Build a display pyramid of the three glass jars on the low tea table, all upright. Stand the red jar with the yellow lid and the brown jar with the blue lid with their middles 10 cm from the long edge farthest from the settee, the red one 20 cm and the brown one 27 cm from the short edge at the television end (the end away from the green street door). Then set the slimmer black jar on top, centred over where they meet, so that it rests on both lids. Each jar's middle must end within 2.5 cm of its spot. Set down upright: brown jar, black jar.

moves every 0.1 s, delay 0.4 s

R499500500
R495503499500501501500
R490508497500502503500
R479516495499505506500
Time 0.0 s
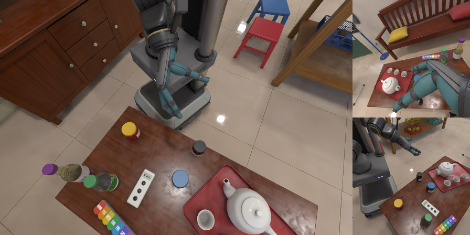C564 R510571297578549460439541432081t513490603i518589604m503590605e478517410

R467526493498507510500
R455535492498509513500
R447541492498510515500
R443545494499510516500
R441547497500509517500
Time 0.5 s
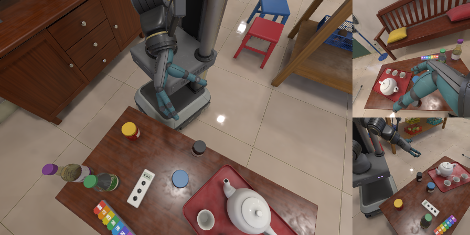C564 R508573296576551459437539433081t513490603i518589604m503590605e479517409

R440548501500509517500
R440549504501508517500
R441550508502506516500
R442551510502505515500
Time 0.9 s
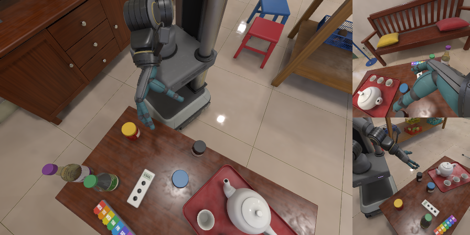C564 R491586293561561450425526440081t513490603i518589604m503590605e481515402

R443552514503504514500
R445552518503503513500
R448553522503501511500
R452555526503500509500
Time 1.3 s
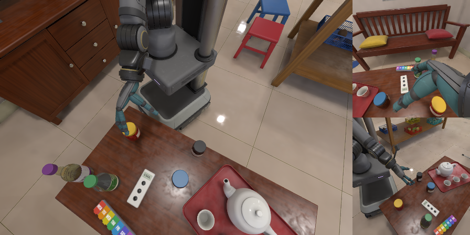C564 R472602294545571446417512446081t513490603i518589604m503590605e482515391

R456556531502499507500
R461557535501498504500
R468556540499497501500
R477554542497496497500
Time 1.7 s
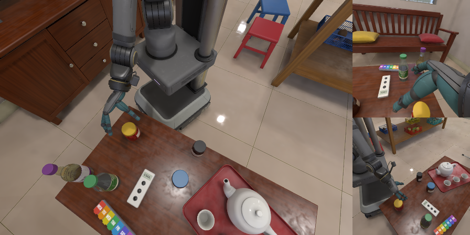C564 R457616298534578447414503448081t513490603i518589604m503590605e482517379

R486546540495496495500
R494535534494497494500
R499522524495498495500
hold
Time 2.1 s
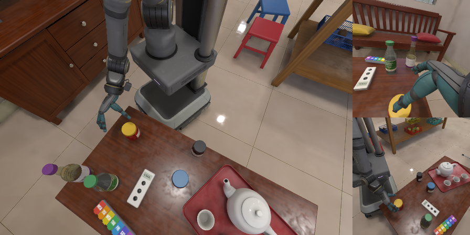C564 R444634308530580449415498447081t513490603i518589604m503590605e477526360

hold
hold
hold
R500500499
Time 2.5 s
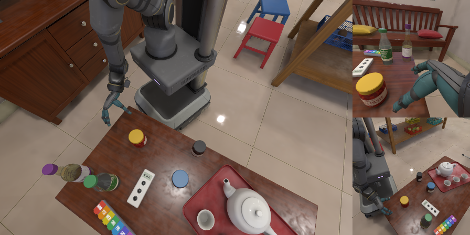C564 R441647319537576446417500444081t513490603i518589604m503590605e466539349

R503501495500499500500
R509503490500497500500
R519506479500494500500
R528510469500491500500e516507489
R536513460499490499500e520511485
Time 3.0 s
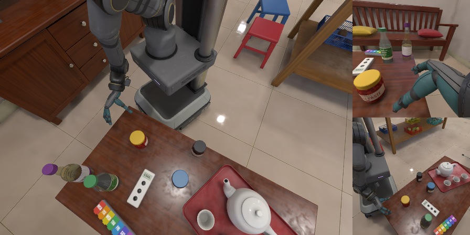C564 R441648321538575445418500443081t513490603i518589604m503590605e464541348

R540516455499489499500
R537518460499492499500
R531519468500495500500
R522518478
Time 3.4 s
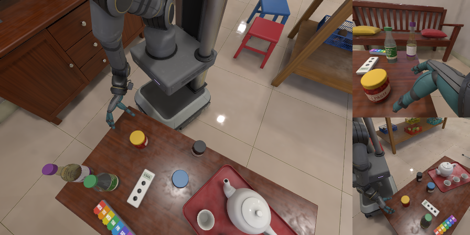C564 R447650314541575448421500438081t513490603i518589604m503590605e468543345

R514515485
R508510492
hold
R501502499
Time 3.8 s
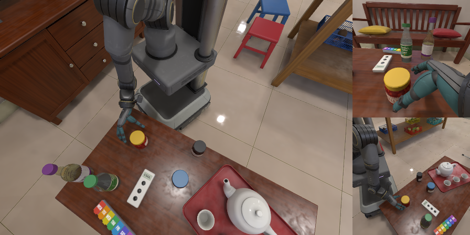C564 R457655303546574451427500432081t513490603i518589604m503590605e472546341

hold
hold
hold
hold
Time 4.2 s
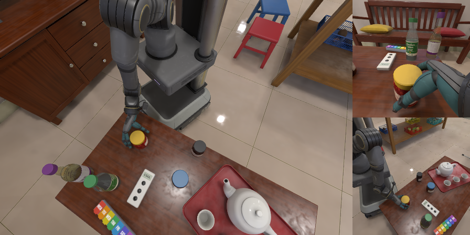C564 R461659299546574451427500432081t513490603i518589604m503590605e474550339

hold
R499499500
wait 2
Rt500505501i500495501m500494500
Rt500511501i500489501m500489500
Rt500511501i500488501m500488500
Rt500512500i500489500m500488500
Rt500503500i500499500m500499500
Rt500514501i500492501m500497500
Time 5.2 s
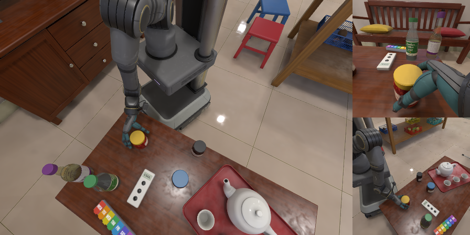C564 R461659299546574451427500432081t513493604i518586605m503586605e474550339

Rt501527499i500485500m500493500
Rt502532496i499479499m500489499
R500496501
R502491501t502531495i499478498m500489498
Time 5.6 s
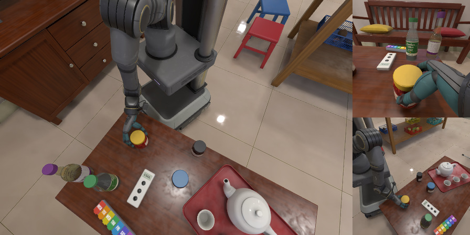C564 R461659299546574451427500432063t513501604i518576605m503577605e474550339

R508485504500497500500
R519481509499493500500
R526483512499490500500e510484508
R526488512500489500500e510490505
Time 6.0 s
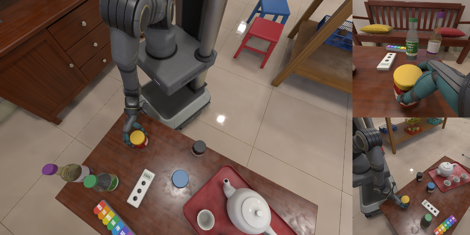C564 R461659299546574451427500432060t513504605i517576606m503577605e474550339

R519494509500491499500
R511497506
hold
hold
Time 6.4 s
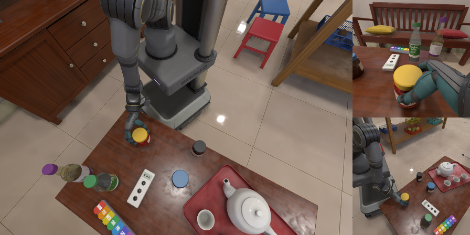C564 R467654302549574454432500427060t512503605i517576606m503576605e476544342

R500499500500500500500
hold
hold
hold
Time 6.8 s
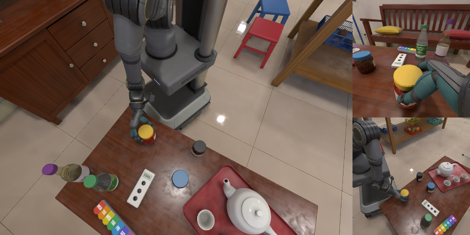C564 R471653304552574458437500423060t512503605i517576606m503576605e477544342

R499502501
R499507501
R499511501
R500513501
R500512501
R500509501
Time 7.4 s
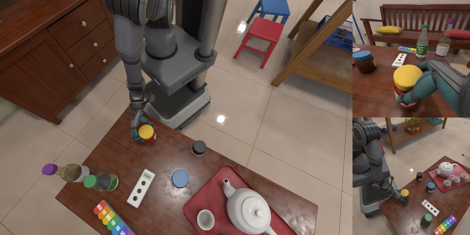C564 R471654304552574458436500423060t512503605i517576606m503576605e477545341

hold
R499502501
hold
hold
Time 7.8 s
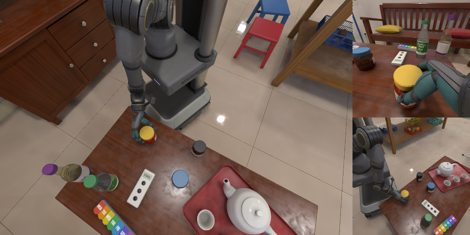C564 R471658304552574458437500423060t512503605i517576606m503576605e476549339

hold
R500501500t502516500i500490500m500495500
Rt499500500i499500500m500500501
Rt500499500i500501500m500501500
R500500500t499499500i500501500m500501500
Rt499499500i500502500m500502499
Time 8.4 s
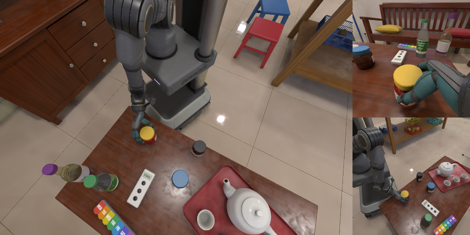C564 R471659304552574458436500423060t512503605i517576606m503576605e476550339

Rt500498500i500503500m500503500
Rt500492500i500508500m500507500
Rt500494500i500506500
hold
hold
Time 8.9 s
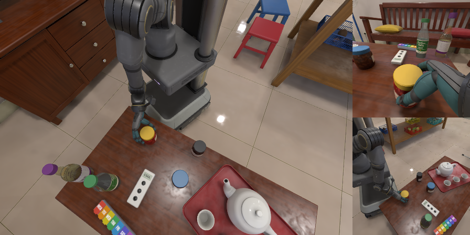C564 R471659304552574458436500423066t512500605i517578605m503579605e476550339

R499496501
R498491501
R498480501
R499467499
R506460490500501500500e514460527
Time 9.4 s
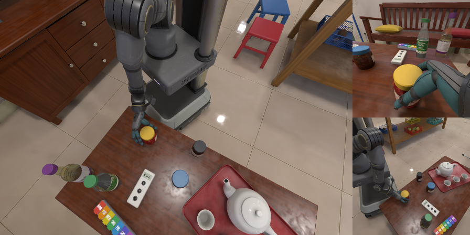C564 R471659304552574458436500423079t512494605i517585605m503585605e476550339

R518459475500503500500
R529467460500505500500
R538476450500506500500
R542484444500507500500
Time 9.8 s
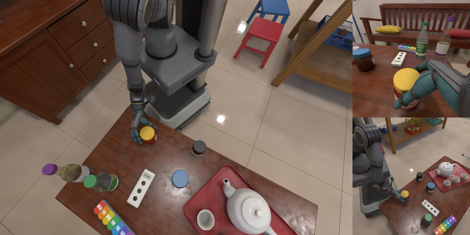C564 R470654304552574458436500423079t512494605i517585605m503585605e476545341

R545489442500507500500e534501501
R544491444500507500500e534506497
R542493447500506500500e534510496
R536494456500505500500
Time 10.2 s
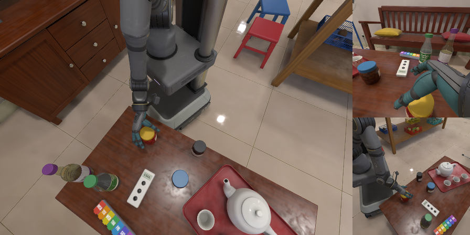C564 R477643294550574456433500426079t512494605i517585605m503585605e483535349

R527495467
R518496479500502500500
hold
R503498495500501500500
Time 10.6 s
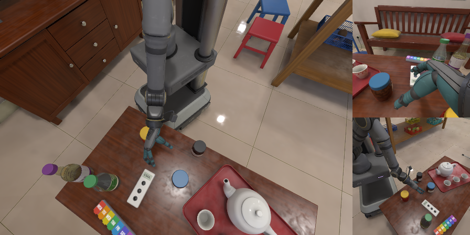C564 R492640274546575452427500431079t512494605i517585605m503585605e496537349

R500499499
hold
hold
hold
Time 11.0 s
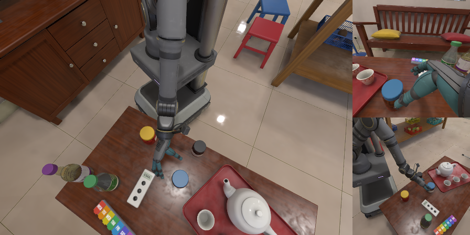C564 R498639267545575451426500433079t512494605i517585605m503585605e499538348

R502504498
R505509495
R510518489
R514525484
R516528482
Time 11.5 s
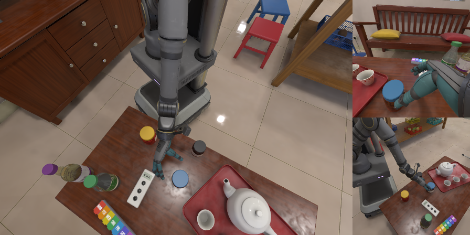C564 R498639267544575451426500433079t512494605i517585605m503585605e499538348

R516527483
R513522487
R510517490
R506510494
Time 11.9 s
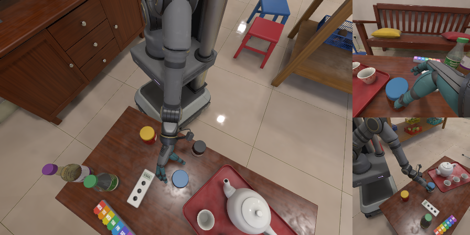C564 R502646263544575451426500433079t512494605i517585605m503585605e502545344

hold
hold
hold
hold
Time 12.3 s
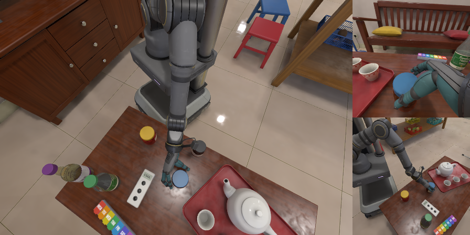C564 R506652259544575451426500433079t512494605i517585605m503585605e504550341

Rt500505500i500495500m500494500
Rt500510500i500490500m500488500
Rt500511499i500489499m500488500
Rt500509499i500490499m500489500
Rt500503500i500499500m500498500
Rt500516501i500494501m501495500
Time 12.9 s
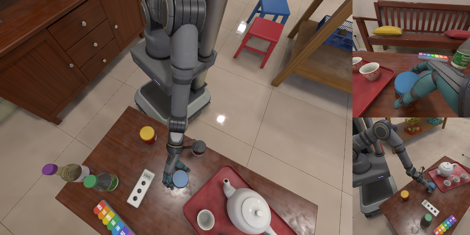C564 R506653259544575451426500433072t512497605i517581606m503582605e505552341

Rt501528498i500487500m501492499
Rt501531496i500483499m500489498
R499497501t501531495i499480498m500485498
R499491502
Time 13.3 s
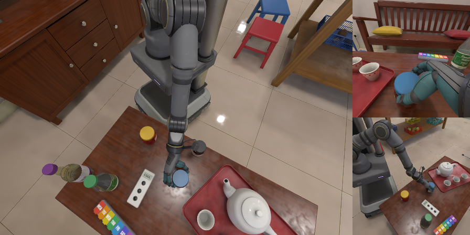C564 R506653259544575451426500433060t513502604i517573605m503575605e505552341

R496481508
R491469516499498500500t501531495
R483466530500496500500
R475470545500494500500e476461521
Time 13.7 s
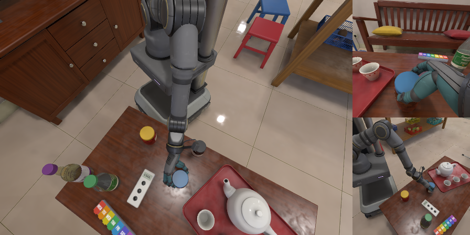C564 R506653259544575451426500433056t513506605i518573606m503576605e505552341

R470480557500492500500
R466489563500491500500
R467499563500491500500
R470507559500491499500
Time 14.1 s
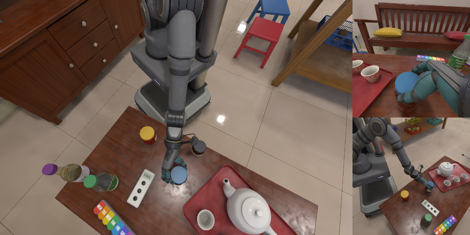C564 R504646263545575451427500432056t512505605i517572606m503575605e502545344

R476513549500492499500t504531494
R483515534500494499500
R490513520
R495509510
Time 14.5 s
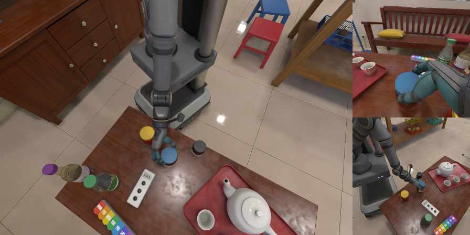C564 R494641281548575455433499426056t511505605i517572606m503575605e493535350

R497504504501499500500
R499501502
hold
hold
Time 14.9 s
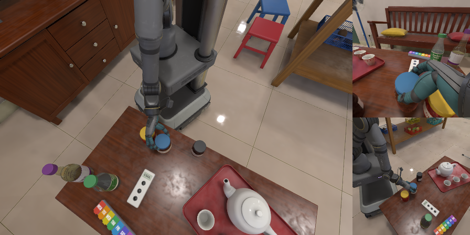C564 R488646293552575459438500421056t512505605i517572606m503575605e488536348

R499502501e504504497
R498506501
R497511502
R496513502
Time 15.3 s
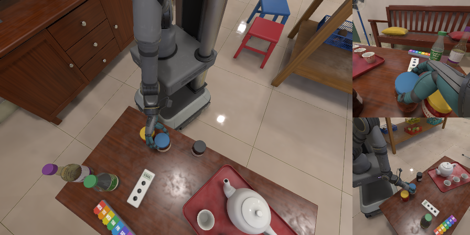C564 R488647294552575460439500421056t512505605i517572606m503575605e487537347

R496511502
R497508502
R498505501
hold
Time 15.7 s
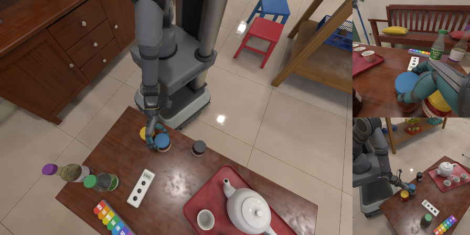C564 R487650295552575460439500421056t512505605i517572606m503575605e488540344

hold
hold
Rt502524497i500485498m501489498
Rt500508500i500495500m500496500
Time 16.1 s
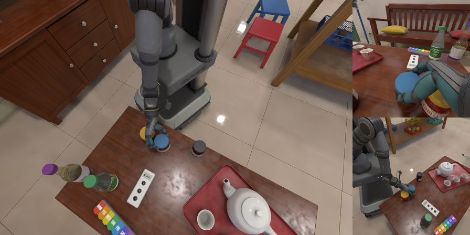C564 R487653295552575460439500421056t513505605i517572606m503575605e488542343

Rt500499500i500501500m500501500
Ri500502500m500502500
Rt500499500i500502500m500502500
Rt500499500i500502500m500502500
Rt500494500i500505500m500505500
Rt500492500i500507500m500506500
Rt500495500i500505500m501503500
Rt500499500
hold
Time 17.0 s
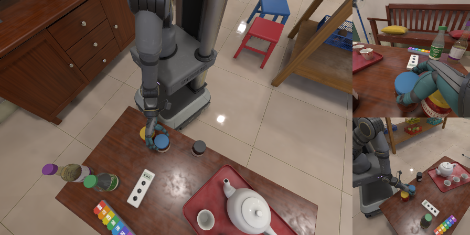C564 R487653295552575460439500421065t513501604i518576606m503579605e488542343

R498495501
R498489502
R501479500
R507473496499498500500
R518474488499493499500i500501500
R530480483499487498500
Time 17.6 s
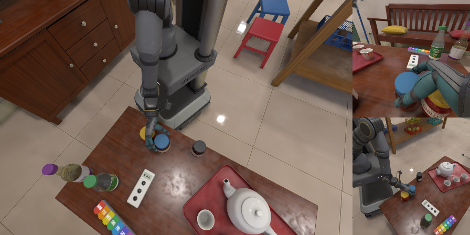C564 R487653295552575460439500421073t513496605i518582606m504582605e488542343

R540487484499482497500
R545491490499479497500e505499503
R546494500499478497500
R543494506498479498500
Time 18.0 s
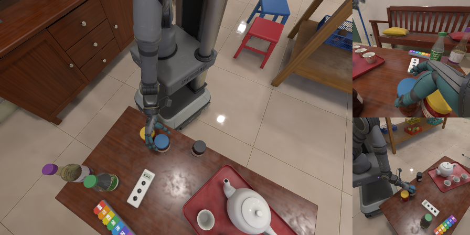C564 R488646294553575460440500420073t513496605i518582606m504582605e488536348

R535495509499483498500
R526496508499487498500
hold
R507499503
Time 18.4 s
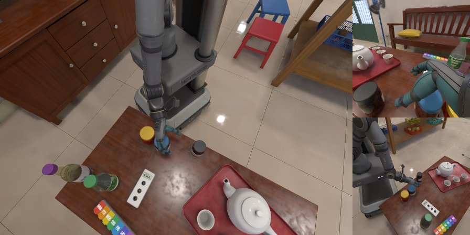C564 R503642291563573473460501408074t513496605i518583606m504582605e489535349

hold
hold
hold
hold
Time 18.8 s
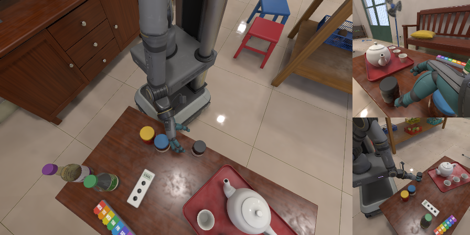C564 R512641293567572481473500404074t513496605i518583606m504582605e489535350

R503504499
R509510497
R520521493
R528529491
R532533490
R530531491e522529482
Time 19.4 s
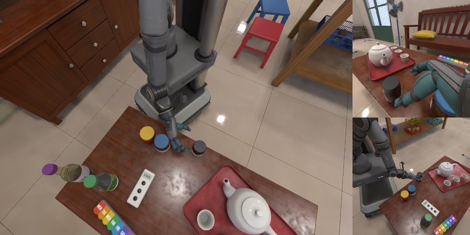C564 R513642293568571482474500404074t513496605i518583606m504582605e490535349

R524525493
R518519495
R511511497
hold
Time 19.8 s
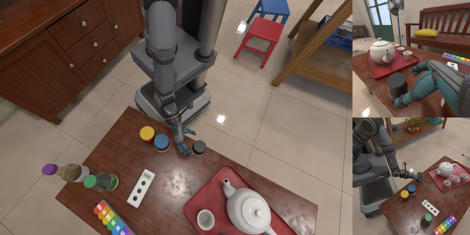C564 R521650291568571482474501403074t513496605i518583606m504582605e495544343

hold
R500500500
hold
hold
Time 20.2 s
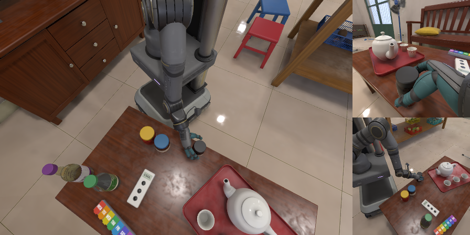C564 R526656289568571482474500403074t513496605i518583606m504582605e498548340

Rt500506500i500496500m500495500
Rt500511500i500490500m500489500
Rt500511500i500490500m500488500
Rt500511500i500491500m500488500
Rt500504500i500491500m500498500
Rt500504500i500501500
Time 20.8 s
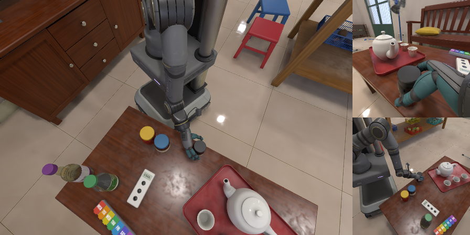C564 R527657289568571482474500404068t513500605i518580606m504580605e499549340

Rt500513499i500497500m500497499
Rt501521497i500491499m500493498
R499497500t501521497i499488499m500491498
R498492500t501522496i499486498m500488498
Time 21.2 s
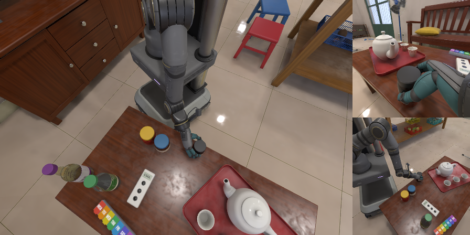C564 R527657289568571482474500404052t513506605i518570606m504571606e499549340

R494481501
R489469503i500486498
R480458505500502500500
R469451507500503501500
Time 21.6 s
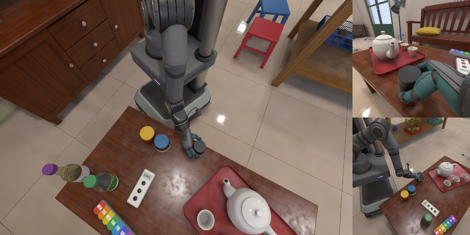C564 R527657289568571482474500404049t513510604i518570606m504572605e499549340

R459450509500505501500
R452453511500506502500
R446458513501507501500e478466539
R442463514501507501500
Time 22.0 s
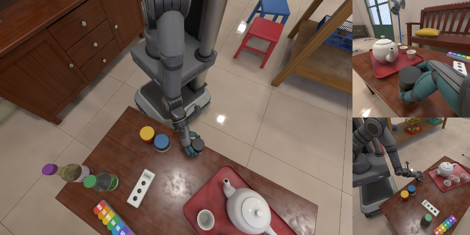C564 R523647290567571481473500404048t512509604i517569605m503571605e495539346

R439469515501507501500
R436475515501507501500
R437485515500507502500
R442496514500506502500
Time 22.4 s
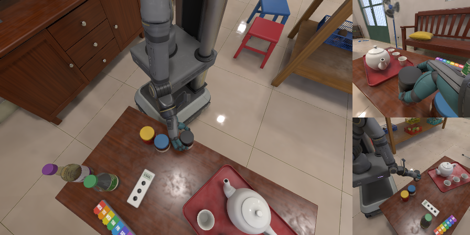C564 R511635292565573478468500405048t512509604i518569605m503571605e489529355

R453506511500505501500t503523496i500488498
R468512508501504501500
R481511504
R491507502
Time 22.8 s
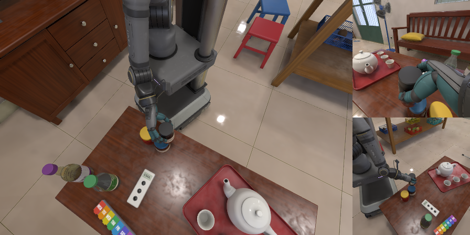C564 R489626297562574473460500408048t512509604i518569605m503571605e481523366

hold
hold
hold
hold
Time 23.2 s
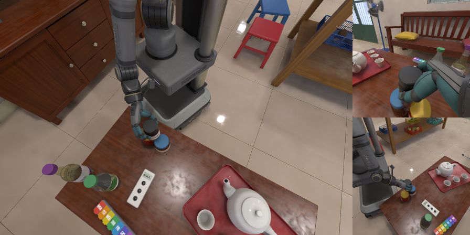C564 R479629299560574471456500410048t513509604i518569605m503571605e478524363

R500504500
R501508500
R501512500
R501513500
R501512500
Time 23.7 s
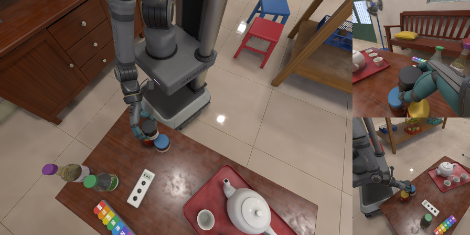C564 R478630299560575471456500410048t513509604i518569605m503571605e478525362

R501510500
hold
hold
hold
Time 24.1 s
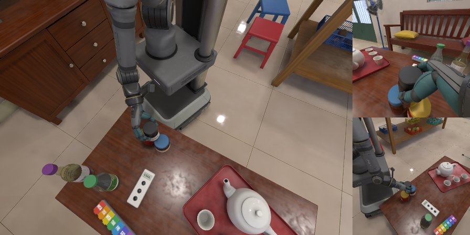C564 R479634299560575471456500410048t513509604i518569605m503571605e477527359

hold
R499501500t500512499i500494500m500495499
Rt499500500i499500500m500499500
Rt500499500i500501500m500501500
Rt500499500i500502500m500502500
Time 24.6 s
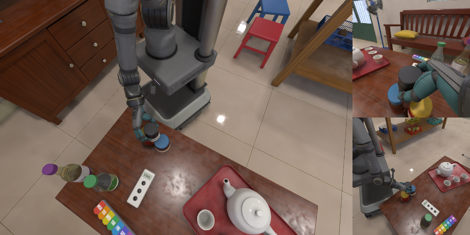C564 R479636299560575471456500410048t514509604i518569605m504571605e477529357

Rt500499500i500502500m500502500
Rt500498500i500503500m500503500
Rt499492500i500508500m500508500
Ri500507500m500506500
Rt499495500
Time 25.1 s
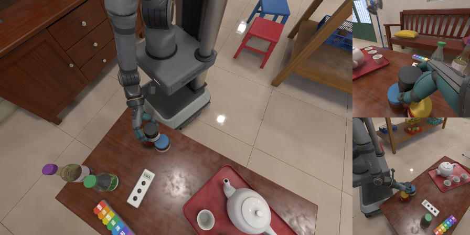C564 R479636299560575471456500410053t514507604i518571605m504573605e477529356

hold
R499497501
R497492502
R494483504
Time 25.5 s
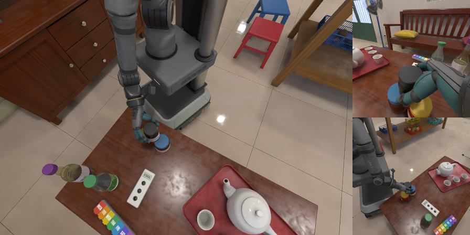C564 R479636299560575471456500410067t513500604i518579605m504579605e477529356

R490473505
R484463508499500499500
R475454512
R467451517
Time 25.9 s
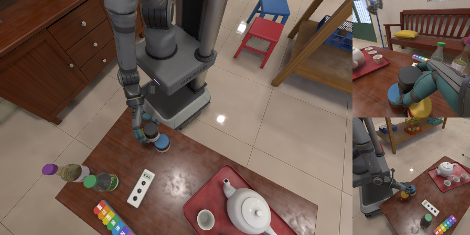C564 R479635299560575471456500410068t513499604i518579605m504579605e477528357

R461454519500500499500
R463463519500500499500
R470474515
R480484510500500499500
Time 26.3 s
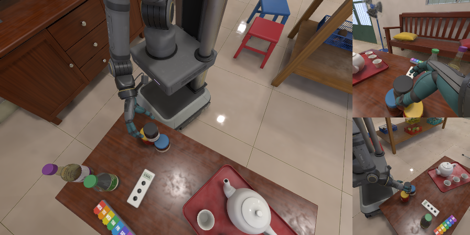C564 R472621302560574470456500410068t513499604i518579605m504579605e476520371

hold
hold
R498499501
hold
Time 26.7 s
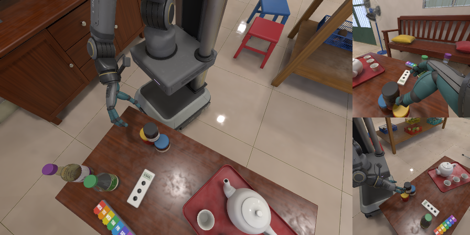C564 R463612307561574470455500410068t513499604i518579605m504579605e476518380

hold
hold
hold
hold
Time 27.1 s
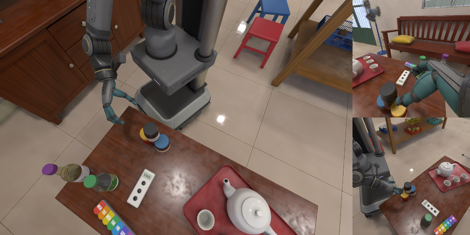C564 R461611308561573470456500410068t513499604i518579605m504579605e476517381

hold
hold
hold
hold
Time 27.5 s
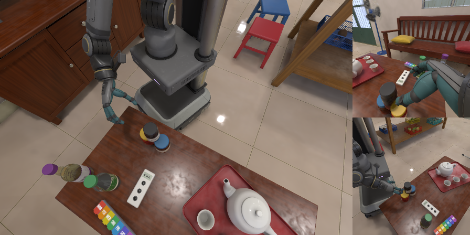C564 R461611308561573470456500410068t513499604i518579605m504579605e476517382

hold
hold
hold
hold
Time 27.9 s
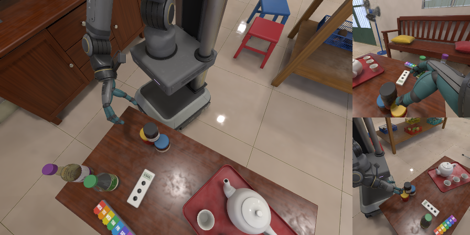C564 R461611308561573470456500410068t513499604i518579605m504579605e476517381

done
